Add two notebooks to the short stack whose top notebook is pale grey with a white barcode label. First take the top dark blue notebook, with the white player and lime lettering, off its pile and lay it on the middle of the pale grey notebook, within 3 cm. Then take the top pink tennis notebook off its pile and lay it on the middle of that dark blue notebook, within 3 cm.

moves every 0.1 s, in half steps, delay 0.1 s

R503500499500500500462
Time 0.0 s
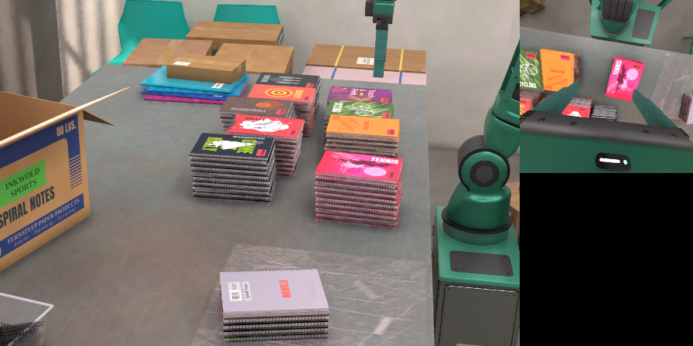C523 R576645753500600500482500402128e678592733

R490502501499504502500
R470506502497510505500
R446512506493516510500
R429516506490520515500e439486558
R416520508489524517500e433486552
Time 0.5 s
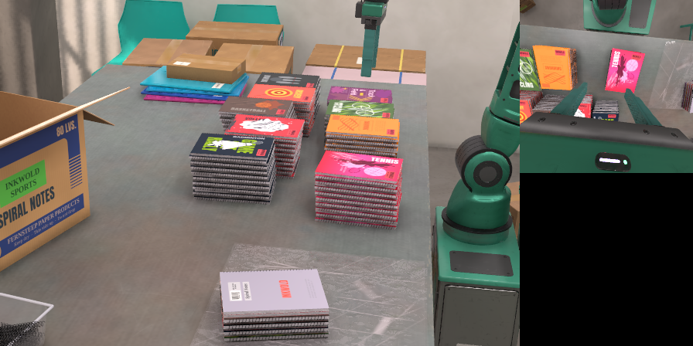C523 R567647754495600497473495404090e675591738

R409522508488528518500e428488544
R407522507487530520500
R409520508487530520500
R411520509487530520500
R411520509487530520500
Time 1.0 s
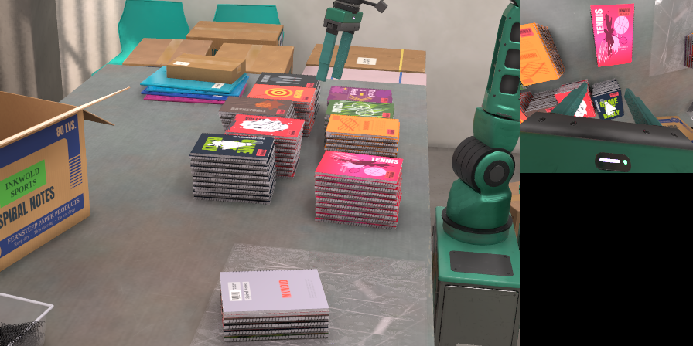C523 R542653756478597489451479415090e664589749

R414518508486530522500
R415518509487530520500
R417516511487530520500
R415518509489530521500
R418516509489530521500
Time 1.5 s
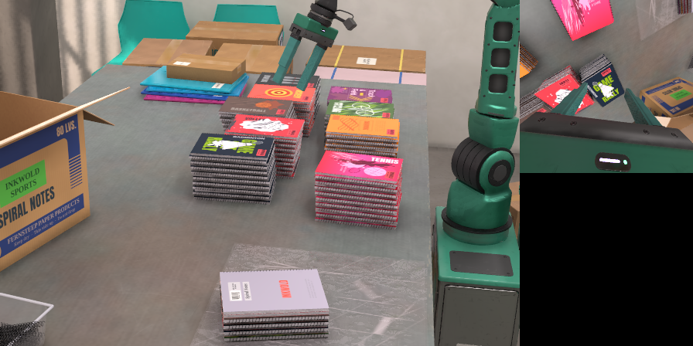C523 R517659758458590486435460435090e652588748

R415518509487530520500
R416518512487530520500
R418516513489530521500
R416516512489530521500
R416516512487530520500
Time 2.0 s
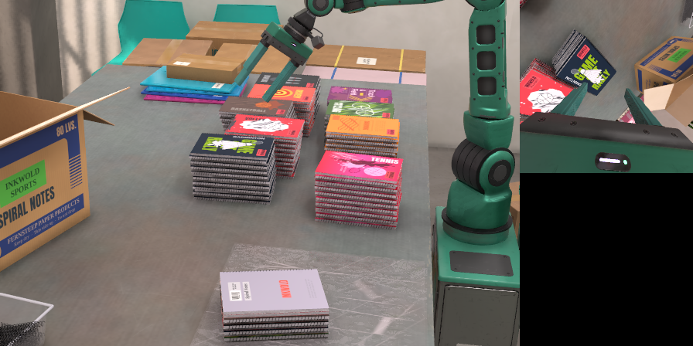C523 R494664761440580491429442460090e638588742

R413518513487530520500
R412518514487530520500
R409516515487530520500
R409518515489530521500
R413522517490530520500e386538459
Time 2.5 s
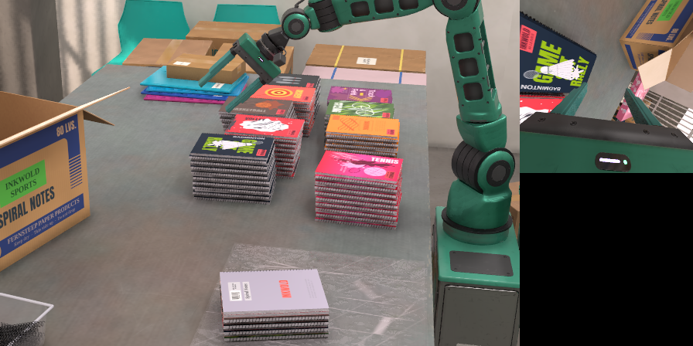C523 R469669765426568500433427488090e620591735

R415532514488528518500
R426544512490524515500
R452556512495516511500
R471560505497510508500
R491550503
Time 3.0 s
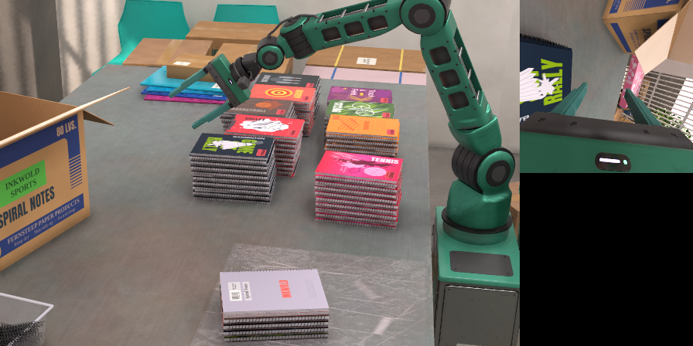C523 R450681768420559511442419507090e600598727

R502530501
hold
R503500499
R503496499
hold
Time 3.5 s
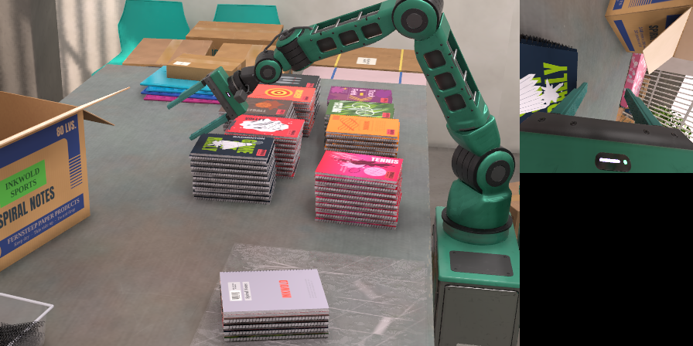C523 R449687768419558512443418508090e596600726

hold
hold
R506494499
hold
R504494498
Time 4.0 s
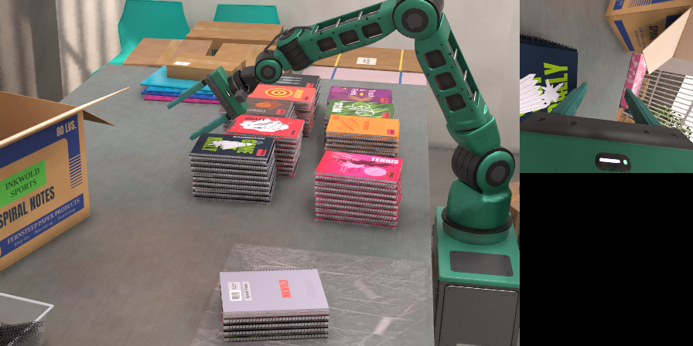C523 R449687768419558512443418508090e596600726

hold
hold
R503510499
R504520500499500502500
R513516499
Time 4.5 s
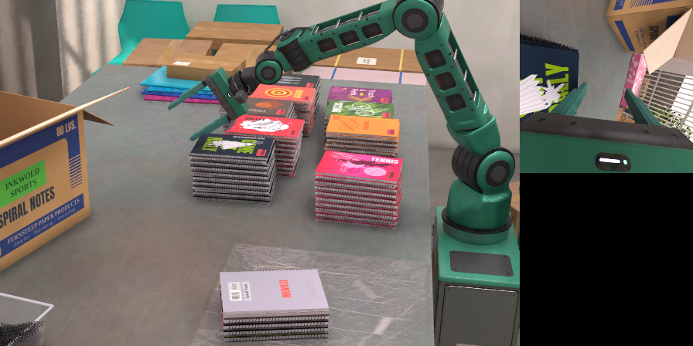C523 R449689768419558512443418508090e596600726

R521502497
R530496493
R535496494e492506490
R538498493
R537498491
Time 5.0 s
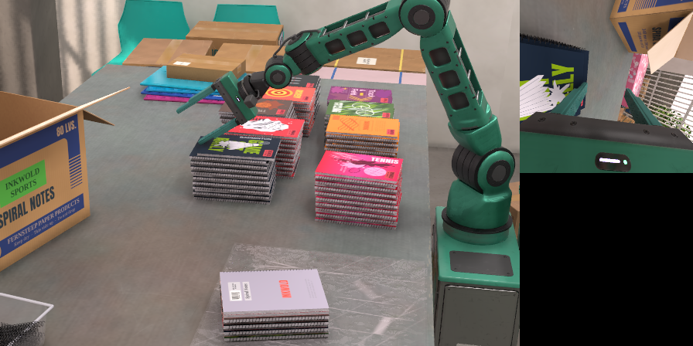C523 R456690767419557511444418508090e599599726

R541496496
R538494493
R532480495
R530466493497498501500
R555470488494490501500
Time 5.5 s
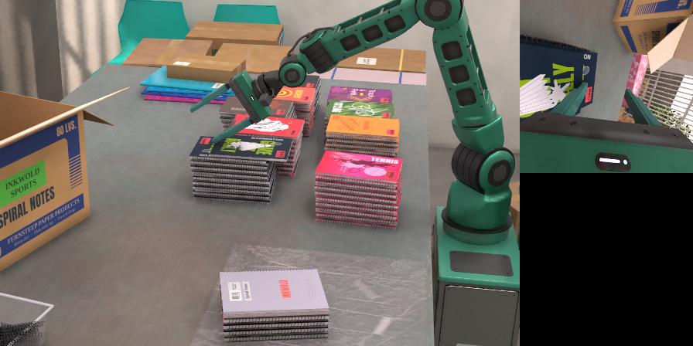C523 R465688766419557511444418509090e608595728

R584482485489482502500
R600490481486480503500
R604494479484480502500
R607494479484478502500
R607496481484478502500
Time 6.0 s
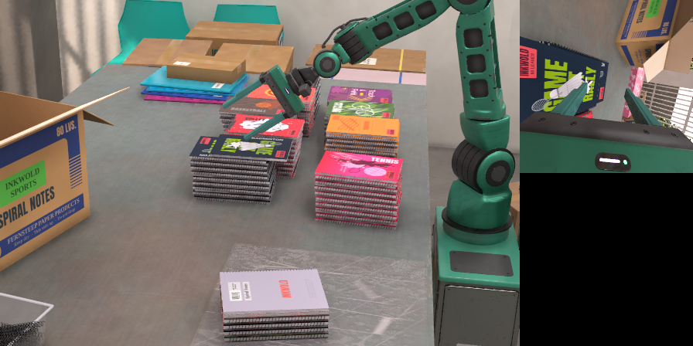C523 R488685762417556492444418509090e628589739

R607496481484478502500
R604496479486478500500
R603498481486478500500
R592506483487480501500
R559524490492486502500
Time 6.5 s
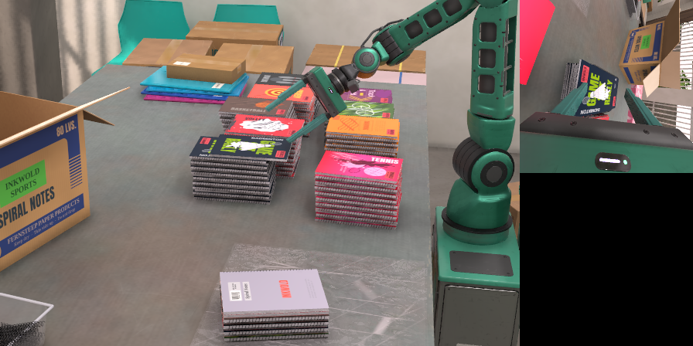C523 R515685757420552469444418508090e645587746

R522542495
R500548500497496498500e362514489
R489540502498498499500
R476528501
R469518504
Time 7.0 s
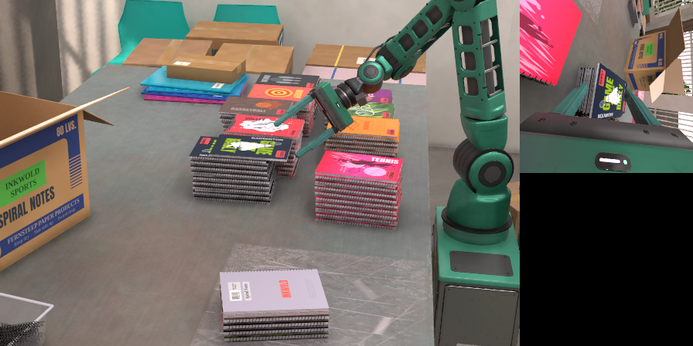C523 R518696756422550464443418508090e630589745

R465516506
R468510505
R476490504501500503500
R487464501500500507500
R497442501502502516500
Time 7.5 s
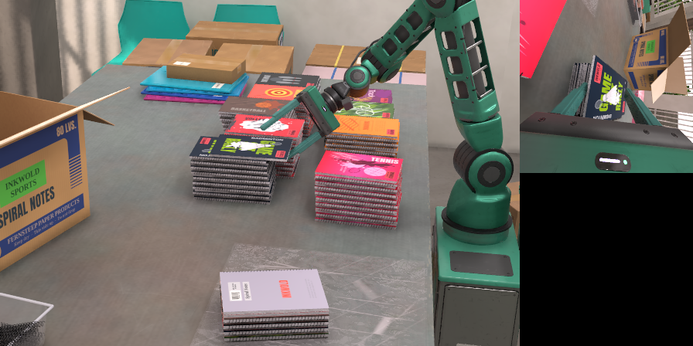C523 R510697758421550463444417508090e617592744

R500432500505502522500
R503436499503500521500
R503454499502500516500
R503476499501500510500
R503488499
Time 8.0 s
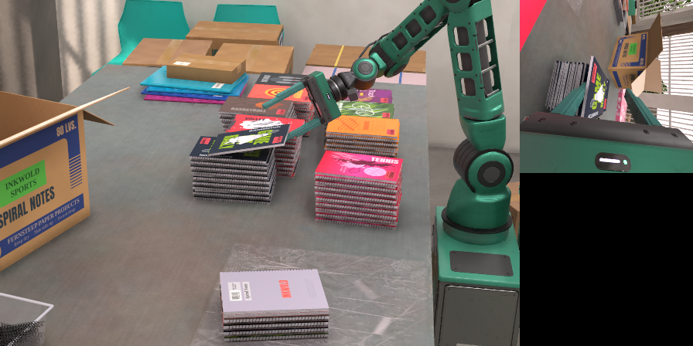C523 R509683758414538465458410506090e626589745

hold
hold
R503496499500500500460
R503496499500500500460
R503496499500500500460
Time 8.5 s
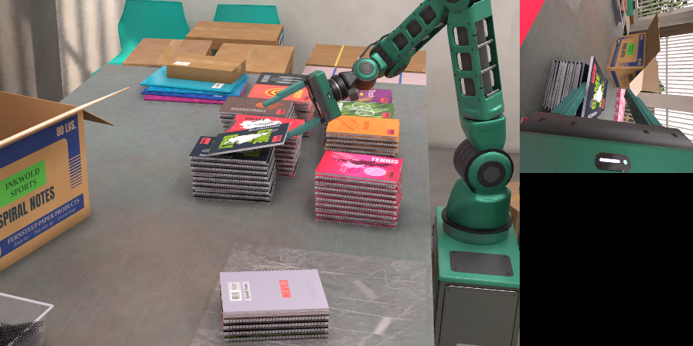C523 R509683758414537465459409506090e626589745

R503498499
hold
R503496499500500500460
R503496499500500500460
R503496499500500500460
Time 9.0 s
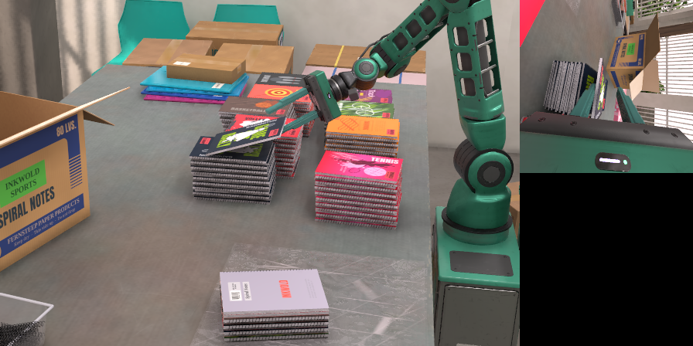C523 R509683758414537465459409506050e626589745

R503498499500500500460
R503496499500500500461
hold
hold
hold
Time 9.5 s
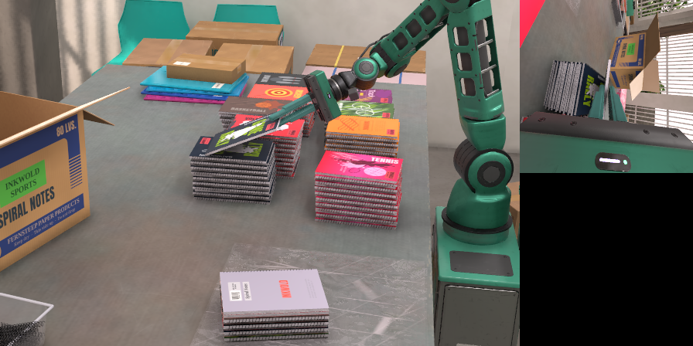C523 R509683758414537465458409507010e626589745

hold
hold
hold
R503494499
R503478499
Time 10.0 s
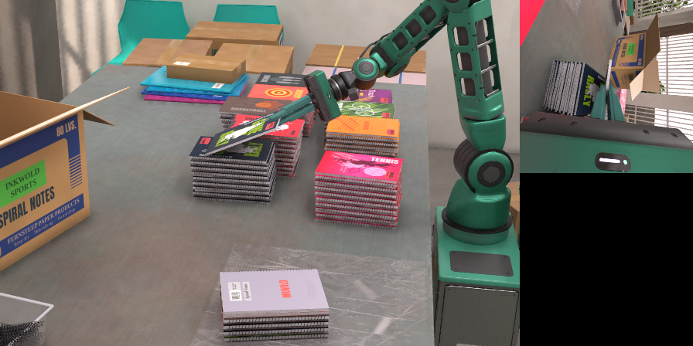C523 R509683758414537465458409506006e626589745

R503458495
R505438477502500501500
R507432452502498501500
R510454426
R511482402501496503500
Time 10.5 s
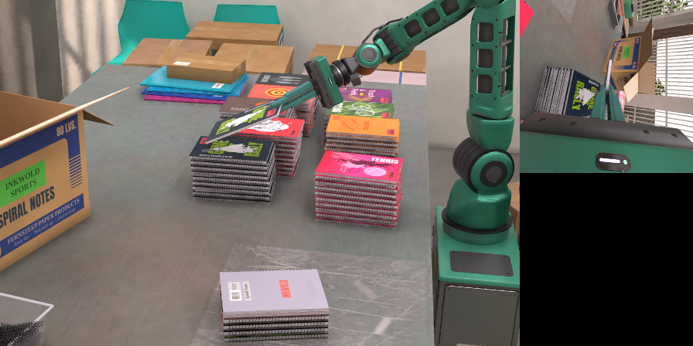C523 R510671751415538464458410506006e643587746

R512498393501494503500
R513504392500494500500
R514504394500496500500
R514504394500496500500e478498498
R512504393500494500500e468498494
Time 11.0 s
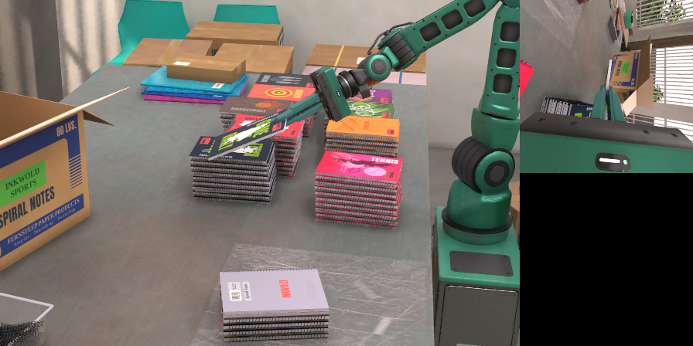C523 R513672723416537461458409504006e658588748

R512504393499494502500
R514504394499496502500
R513504392500494500500
R512504393500494500500
R512504393500494500500
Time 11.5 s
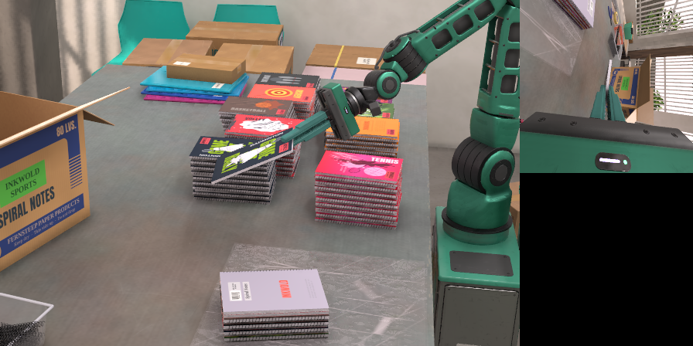C523 R515674695418538457457410502006e658588749

R515504393
R514504390499496502500
R512506393499494502500
R513506392500494500500
R512504393502494501500
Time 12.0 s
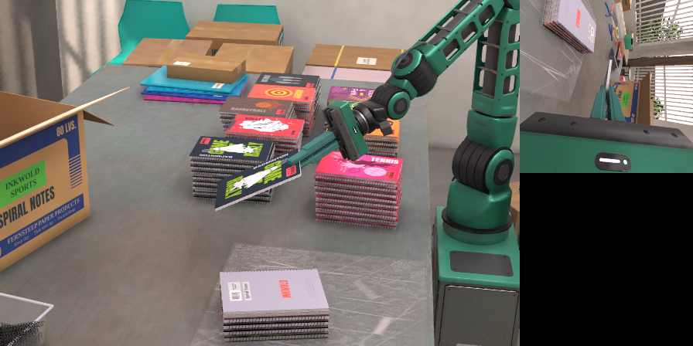C523 R518676666420538453457410500006e650587742

R514504394
R513506392499494502500
R513506392499494502500
R512506393499494502500
R515504393
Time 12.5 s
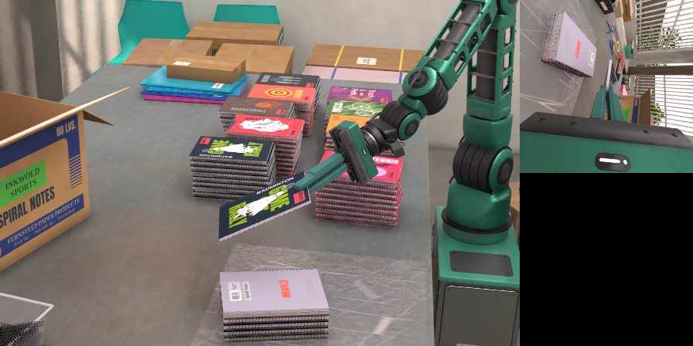C523 R521678637422538450457410498006e639588730

R514506394500496500500
R512508396500494500500e454520427
R510516404
R512528415501496503500
R508546441
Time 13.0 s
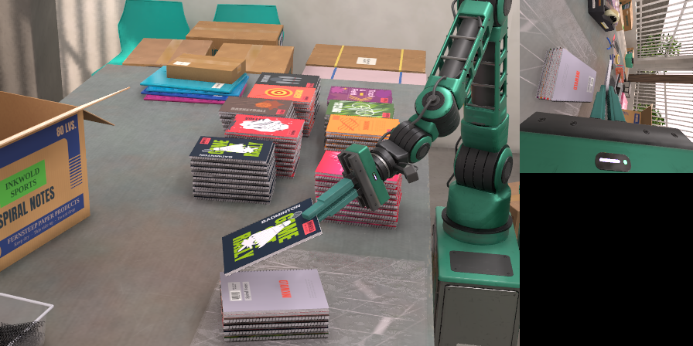C523 R524682610424538447457410497006e630592713

R506554466499498502500
R505548484
R504538493
R504520498
hold
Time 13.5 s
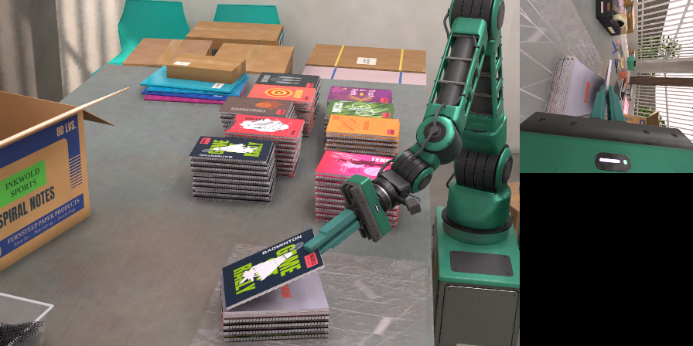C523 R524694603424537446458409496006e623597700

hold
hold
R503498499500500500540
R503498499500500500540
R503498499500500500540
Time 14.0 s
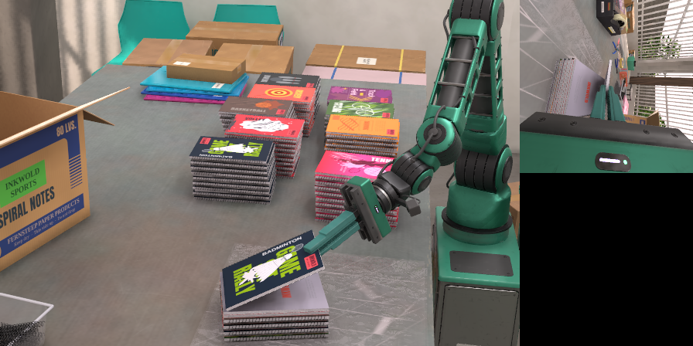C523 R524694603424537446458409497006e623597700

R503498499500500500540
R503498499500500500540
R503498499500500500540
R503500499500500500540
R504500498500500500526
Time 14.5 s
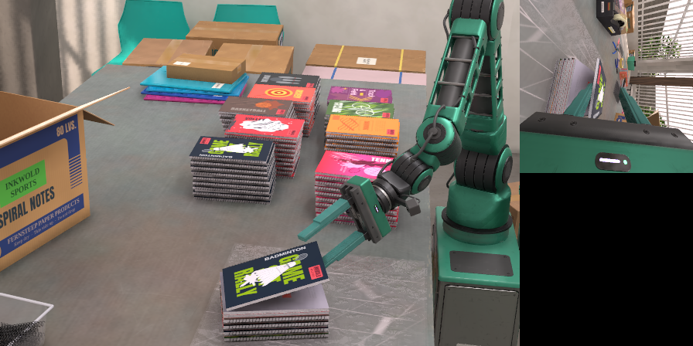C523 R524694603424538446458410497079e623597700

hold
hold
R503502499500500496500
R502510501502500489500
R502520501502500482500
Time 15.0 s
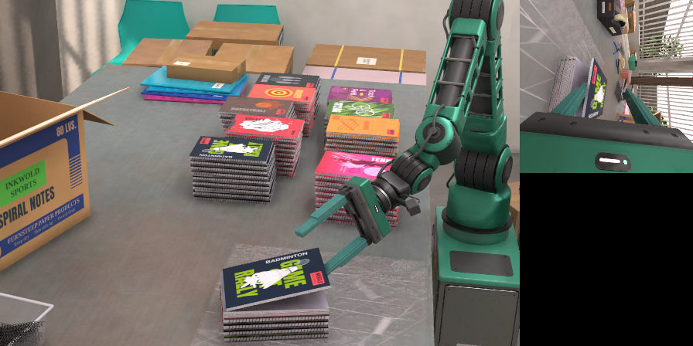C523 R524695603425540446455411496090e623597700

R501528498502500478500
R507526500502500478500
R516520501500498486500
R525514502500498493500
R529512502
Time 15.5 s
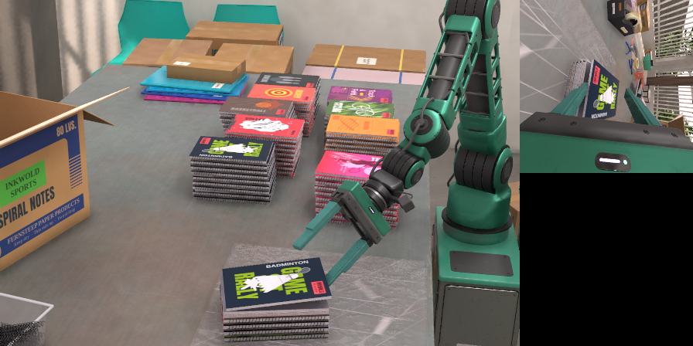C523 R526702604433552447442419495090e621596702

R533506500
R537502502
R532498502
R517498499
hold
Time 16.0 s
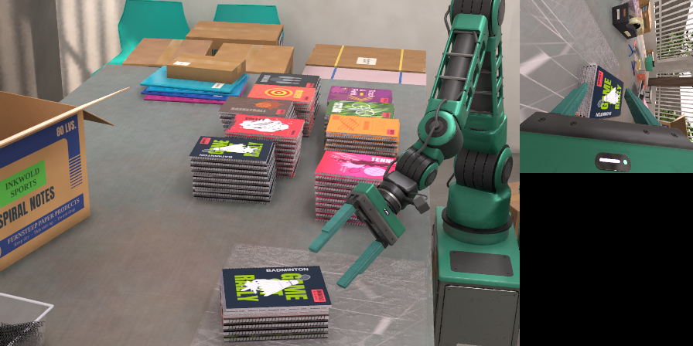C523 R534703604434552447441419495089e624595703

hold
hold
hold
R503500499
R503502499
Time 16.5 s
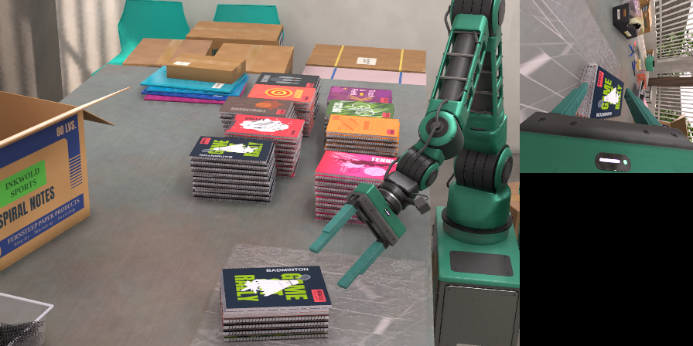C523 R534703604434552447441419494089e624595703

hold
hold
hold
R506480499
R509458501
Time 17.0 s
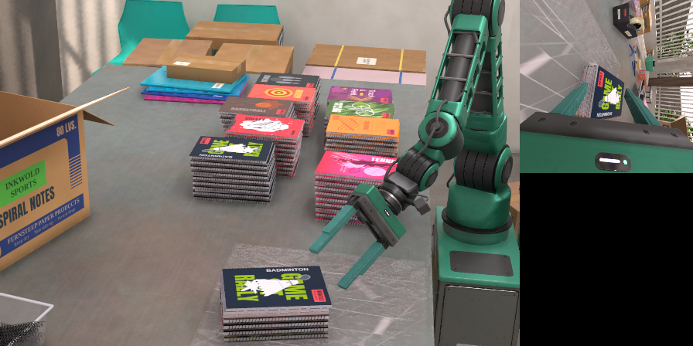C523 R534703604434552447441419494089e624595703

R514432504
R516418513501498503500
R519422536502492504500
R522436565504486505500
R524458585506480506500
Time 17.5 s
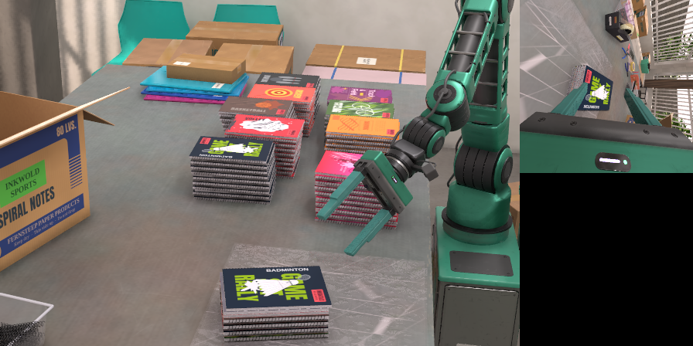C523 R537685610435552445443418491089e632591716

R524478592506478506500
R523488596507476504500
R525490595507476504500
R525486597507476504500
R525488597507476504500
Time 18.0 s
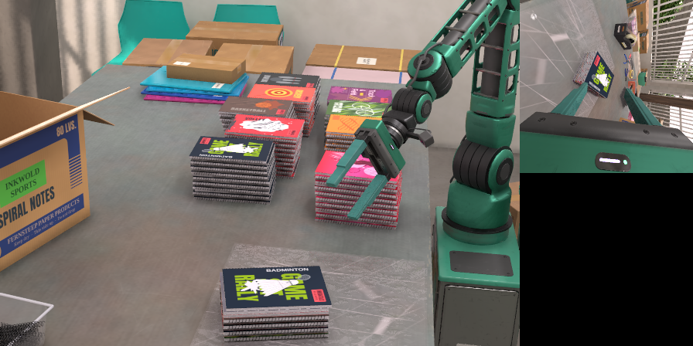C523 R543680636444552435451416475089e647587738

R525490595507476504500
R523488596507476504500e506502520
R525488597507474504500
R525490595507474504500
R522490598506476506500
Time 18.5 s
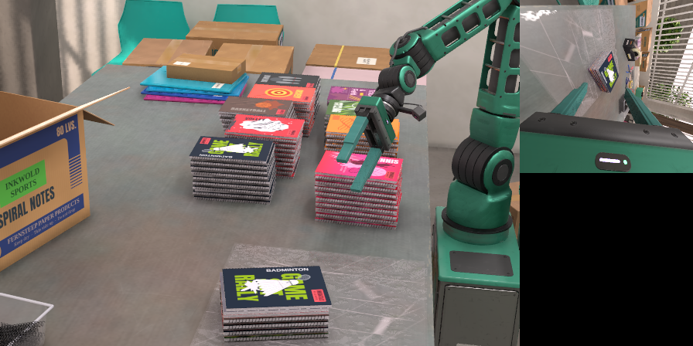C523 R549677662457553427463416461089e660588750

R523490601507476504500
R524490599507476504500
R523492596507476504500
R520500594507478504500
R519512589508478503500
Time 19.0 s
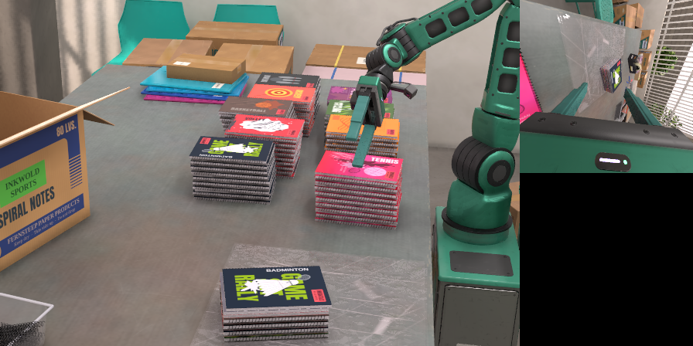C523 R555675689470555422478416450089e663589752

R516536567506482502500
R511554545504490500500
R506554523503496499500
R505540508
R502522501
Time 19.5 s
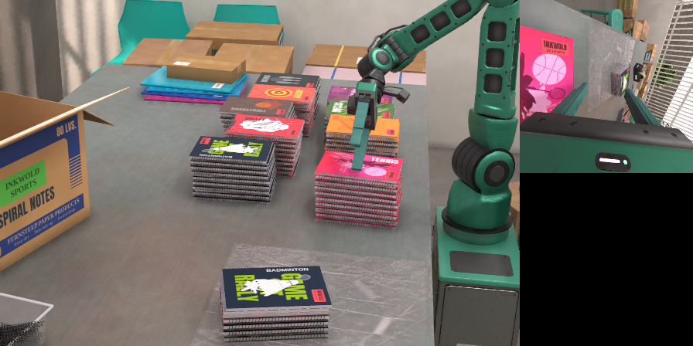C523 R558685702478557421485418445089e650587747

hold
hold
hold
hold
hold
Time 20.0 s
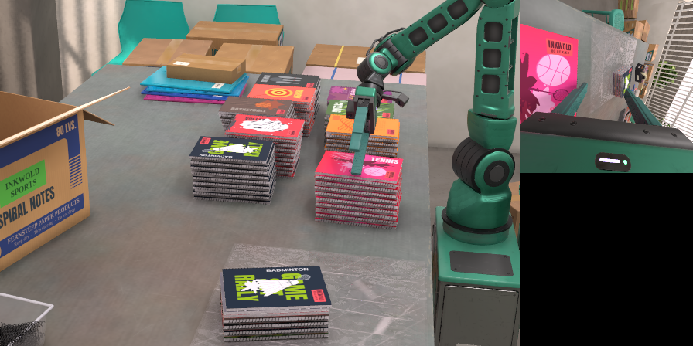C523 R557687703478557421485418445089e647587746

R501498498
R501496498
hold
hold
hold
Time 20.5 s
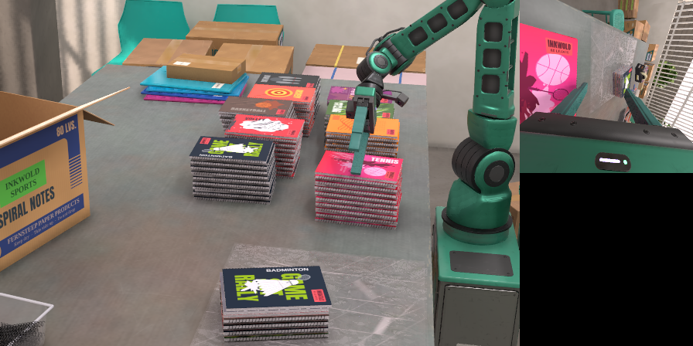C523 R557687703478557421485418445089e647587746

R503510499500498500500
R502520504
R503516509
R508504517
R510498525
R511496531
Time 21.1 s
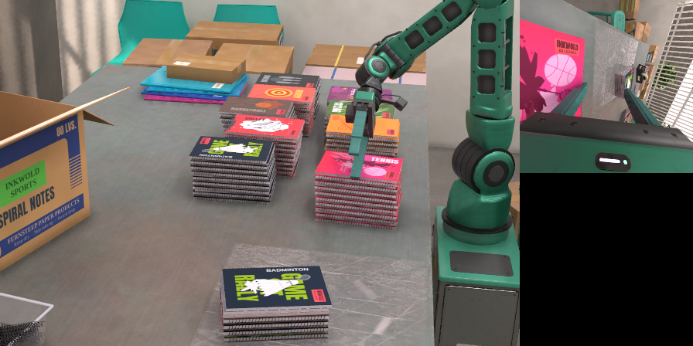C523 R558690705479557421485418445089e642587745

R512498534
R512498534
R513498532
R514496530
R510482525
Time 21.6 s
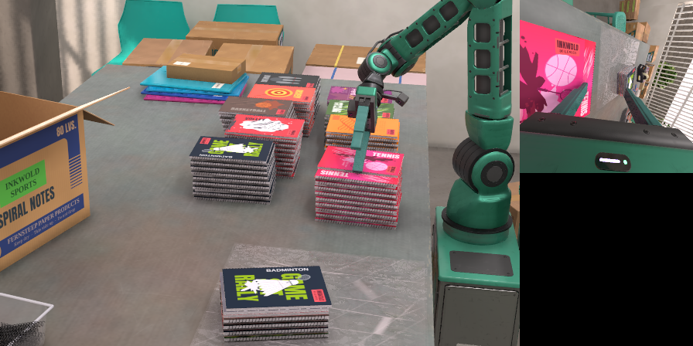C523 R560690714478557421485418445089e640588746

R508468524502500501500
R516472546501506506500
R523482575502510508500
R526492588502512508500
R524496587502512508500
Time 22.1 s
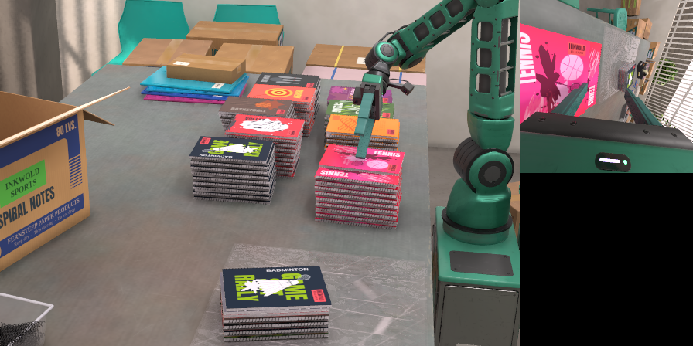C523 R563685726473557422485418445089e645587747

R520498565503510507500
R512498536
R509498523502504501500
R509498520
R510496521501504503500e456504512
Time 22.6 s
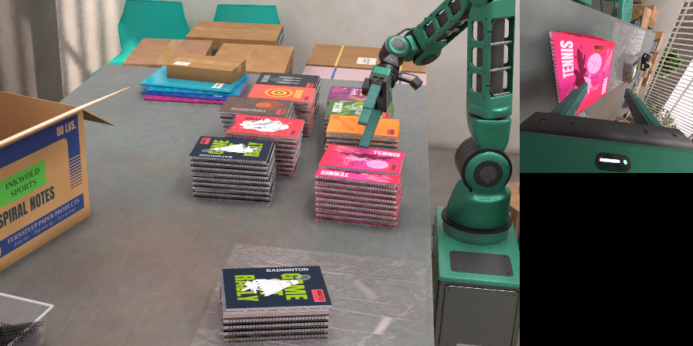C523 R567685742465557426485418445089e643588748

R507498522e459504516
R510498525501504503500e464504519
R508498524501504503500e469504523
R510498525501504503500e472504525
R510500525501504503500e474504529
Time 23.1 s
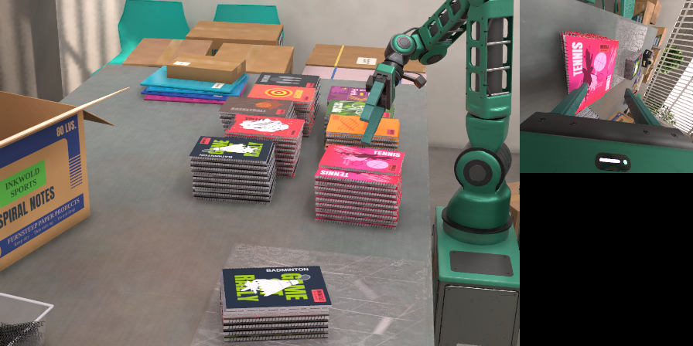C523 R569685748461556427485418445089e642588749

R509500527501504503500e479504529
R510500528501504503500e482504531
R510500528501504503500e485504531
R510500528501504503500e487506532
R509502527501504503500e487506532
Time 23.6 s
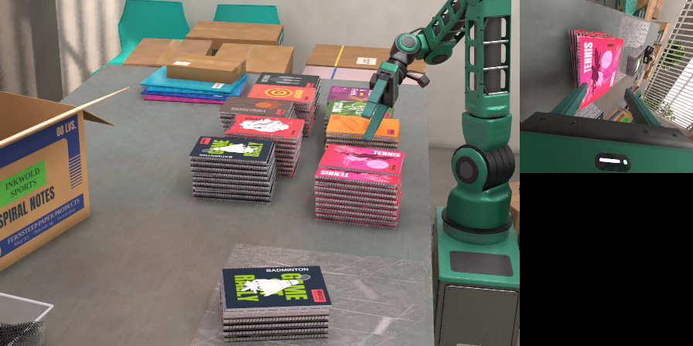C523 R570685755457556429485418445089e642588753

R507518522e483506537
R506538513502502501500
R503546502
R502540489
R497530479
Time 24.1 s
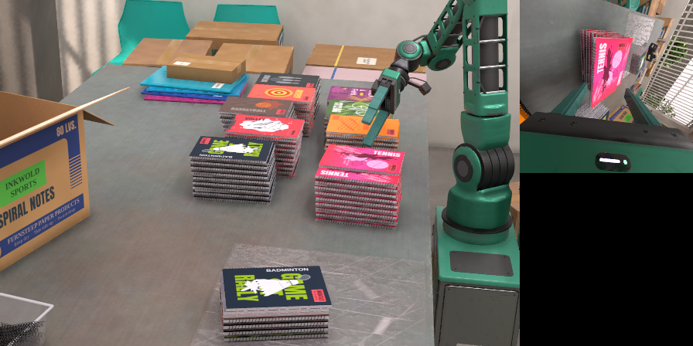C523 R571692759454555430486418445089e640589758

R495522471
R495516468
R495512468500500500500
R496494476497500501500
R498474484494500501500
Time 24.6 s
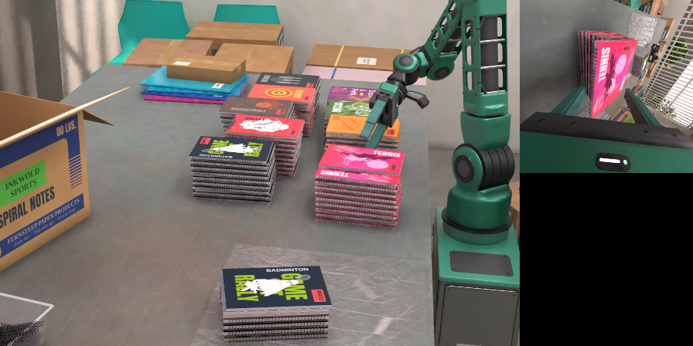C523 R569699752455555430486418445089e640589757

R502460494488500504500
R504456500480500506500
R505464503480500506500e476516566
R503472502482500505500e490514560
R503482502e492510545
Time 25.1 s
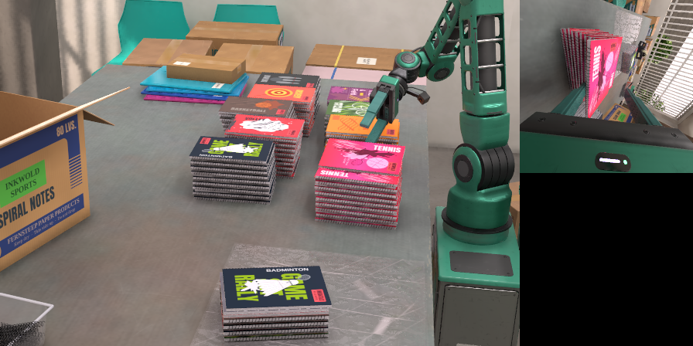C523 R569690750453545424488411455090e639590762

hold
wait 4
R504498500
hold
R503498502
hold
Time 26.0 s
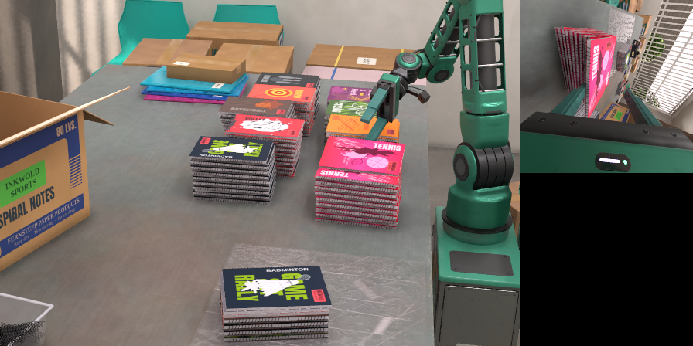C523 R569688750452541422489409459090e640590765

hold
R503498499500500500460
R503498499500500500460
R504498500500500500460
R504498500
R503498499499500502460
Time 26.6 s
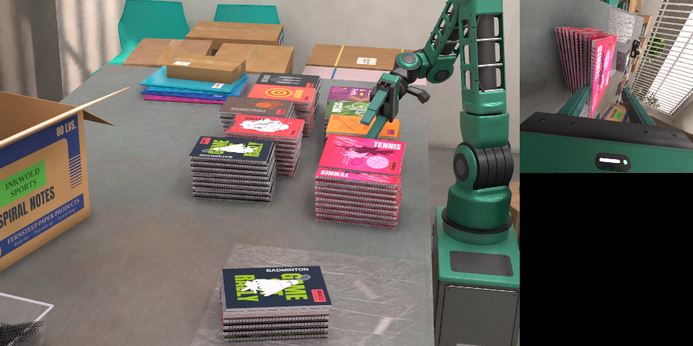C523 R569688751453541422489409459060e640591765

R503498499499500502460
R504498500500500500460
R504498500500500500460
hold
hold
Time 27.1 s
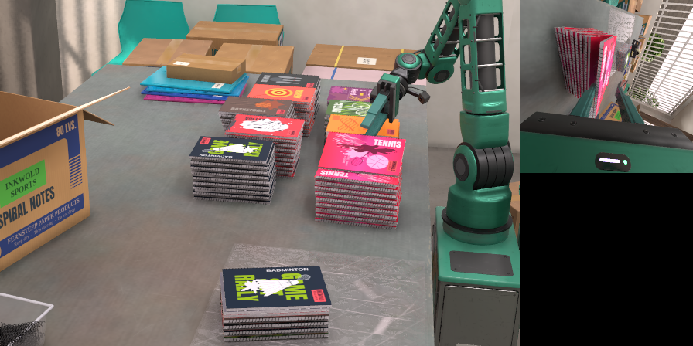C523 R569688751452540422489409459049e639591765

R503498499500500500465
hold
R503496499
R503488499e499502509
R503478499e510500507
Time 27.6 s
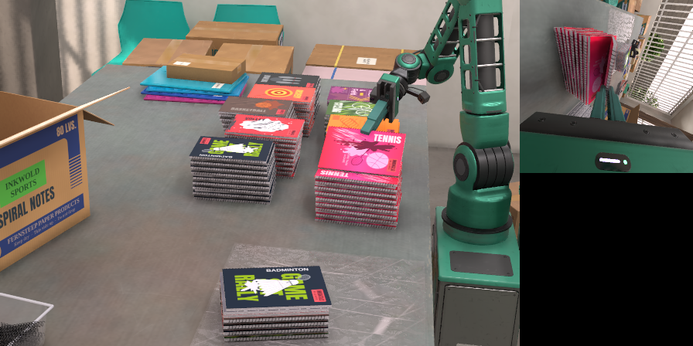C523 R569688751452540422489409460006e639591766

R504472500e516500508
R504470498e517502511
R499470490e516502508
R495470482e516500505
R494466480499498502500e516502505
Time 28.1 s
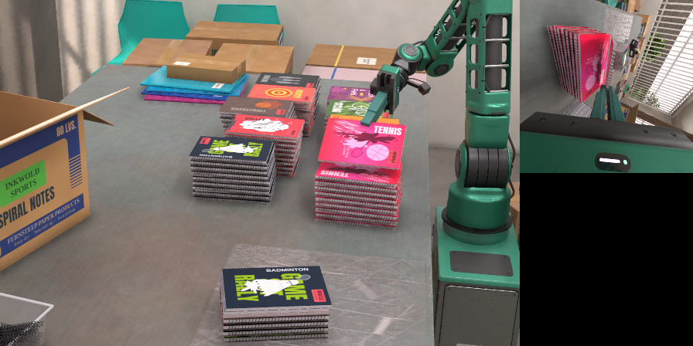C523 R568682749453541422489410459006e645590762

R495466478e518502509
R493466467498496503500e520502513
R480474439497494505500e509502508
R467484412497490505500e492500502
R462492397498490503500
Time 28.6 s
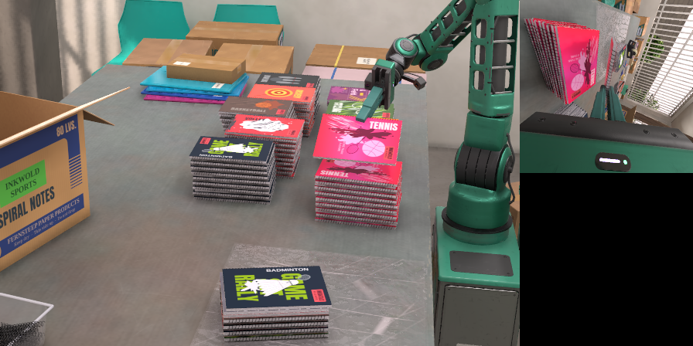C523 R563676739455541421490410459006e647588755

R463498400499492502500
R463498400499494502500
R463500402498494499500
R463500402498494499500
R462500401499494502500
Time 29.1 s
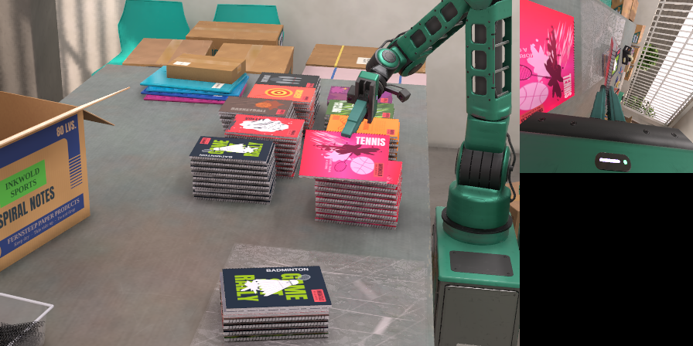C523 R551677712461541417493409459006e639588743

R463500402501494503500
R462500404501494503500
R460498407499494502500
R459500409500494500500
R458502411502496501500
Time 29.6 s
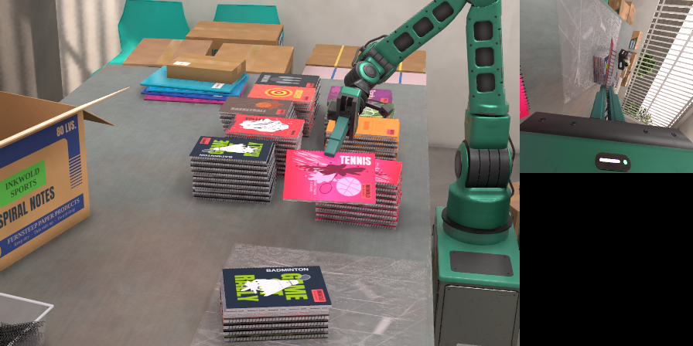C523 R539679685467540415497409459006e638588752

R459504409502496501500
R459504409500494500500
R455506407500494500500e373550575
R455506404500494500500
R455506404500494500500
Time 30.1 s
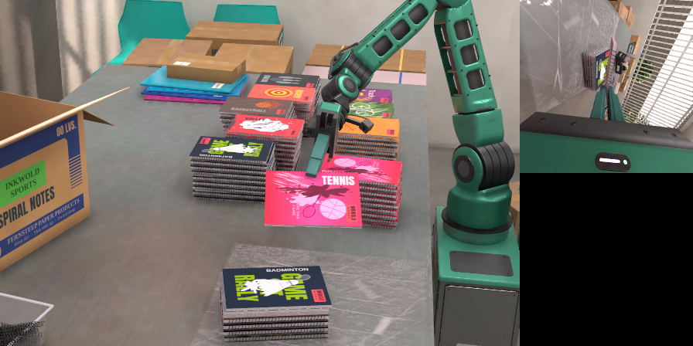C523 R527680659472541413499409458006e620595768

R455508404500494500500
R454508401500494500500
R453508403500494500500
R455510404500494500500
R455520407500494500500
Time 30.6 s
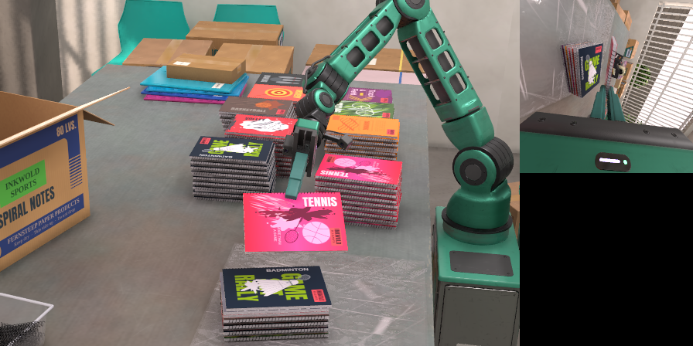C523 R515681633478540411502409458006e594604766

R462532418500496500500
R470550440500498500500
R482560462e417566484
R492560483502500501500
R500548493
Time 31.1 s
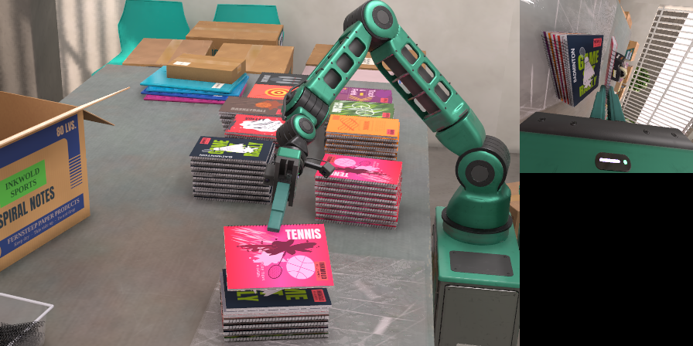C523 R507692616481540410504409458006e573617757

R503526499
hold
hold
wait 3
R501496498
hold
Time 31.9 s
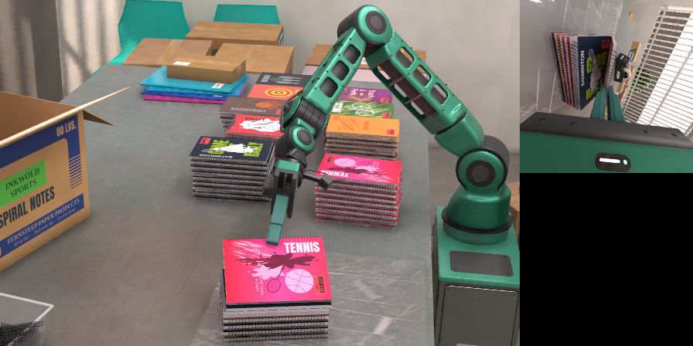C523 R507697616481541411504409458006e569620757

hold
hold
R502498501498500499540
R502498501498500499540
R503496499500500500540
R504496498499500502540
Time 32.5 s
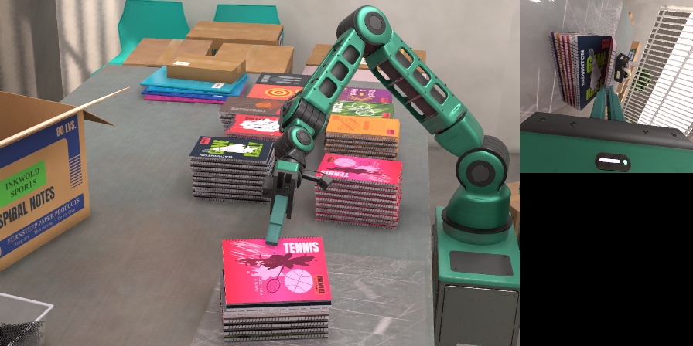C523 R506697616481541411503409458006e569620757

R503498499499500502540
R502498501500500500540
R503496499500500500540
R503496499500500500526
hold
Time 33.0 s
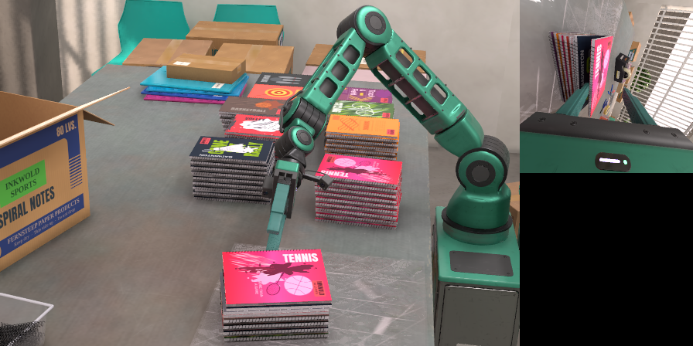C523 R507697616481541411504409458086e569620757

hold
R501500498503500499500
R502502497509500501500
R503504492518500502500
R505506489522500502500
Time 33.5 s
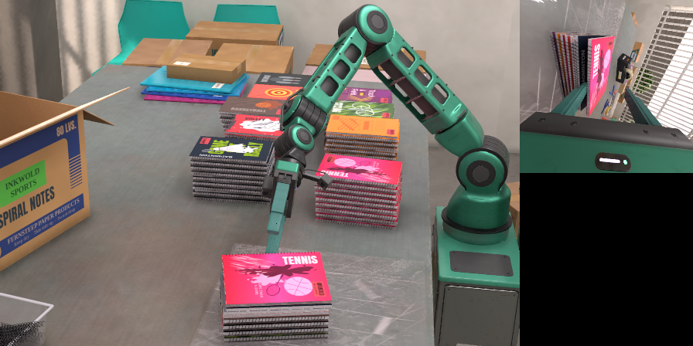C523 R507698615481545413504411454090e570619755

R504508493522500502500
R501508506516500501500
R501508517509500501500
R498510525
R499500531
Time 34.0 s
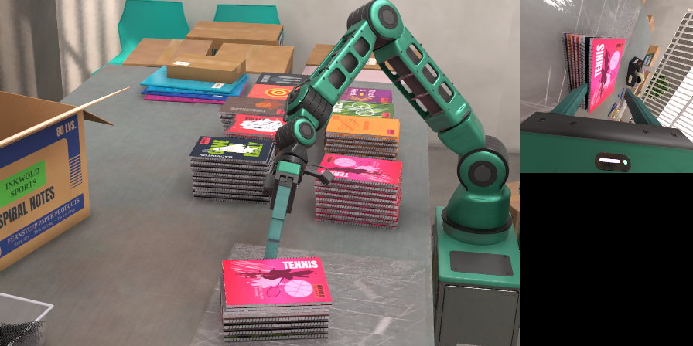C523 R507701617481556420505419442090e574614749

R499482542
R502454544
R500424540
R499404531
R499402528
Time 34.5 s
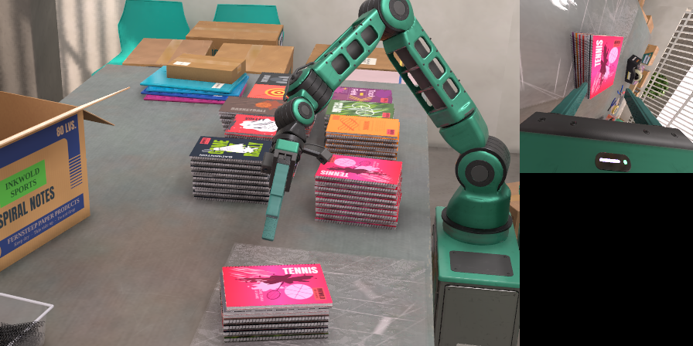C523 R506690627480556420505419442089e582609755

R499416523
R501436517
R502460511
hold
hold
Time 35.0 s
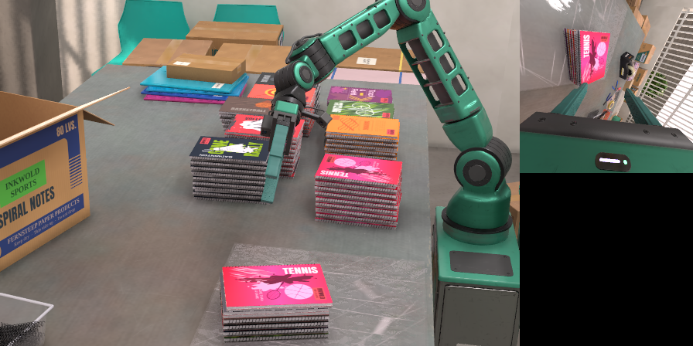C523 R505673632480557420505419442089e592603757

hold
hold
R503496499
hold
hold
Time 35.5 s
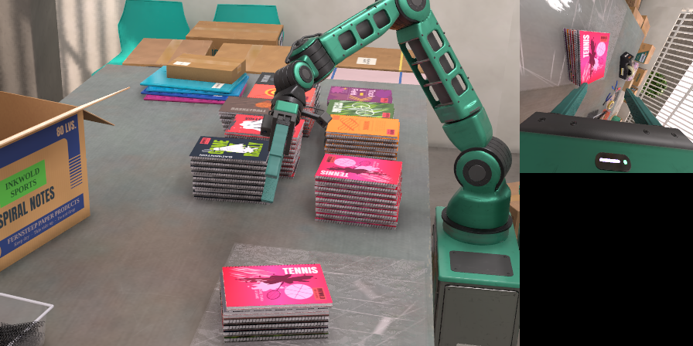C523 R505673632481556420505419442089e592603757

hold
hold
hold
hold
hold
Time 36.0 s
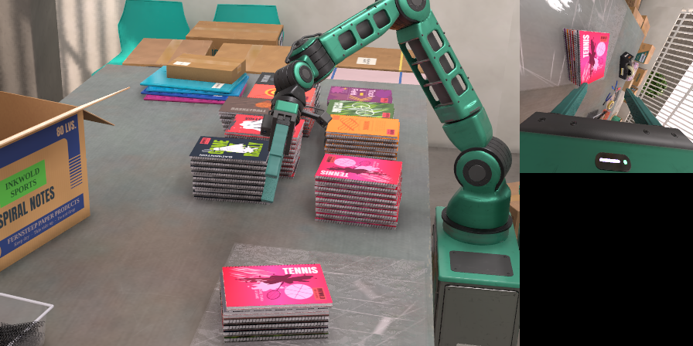C523 R505673632481556420505419442089e592603757

done
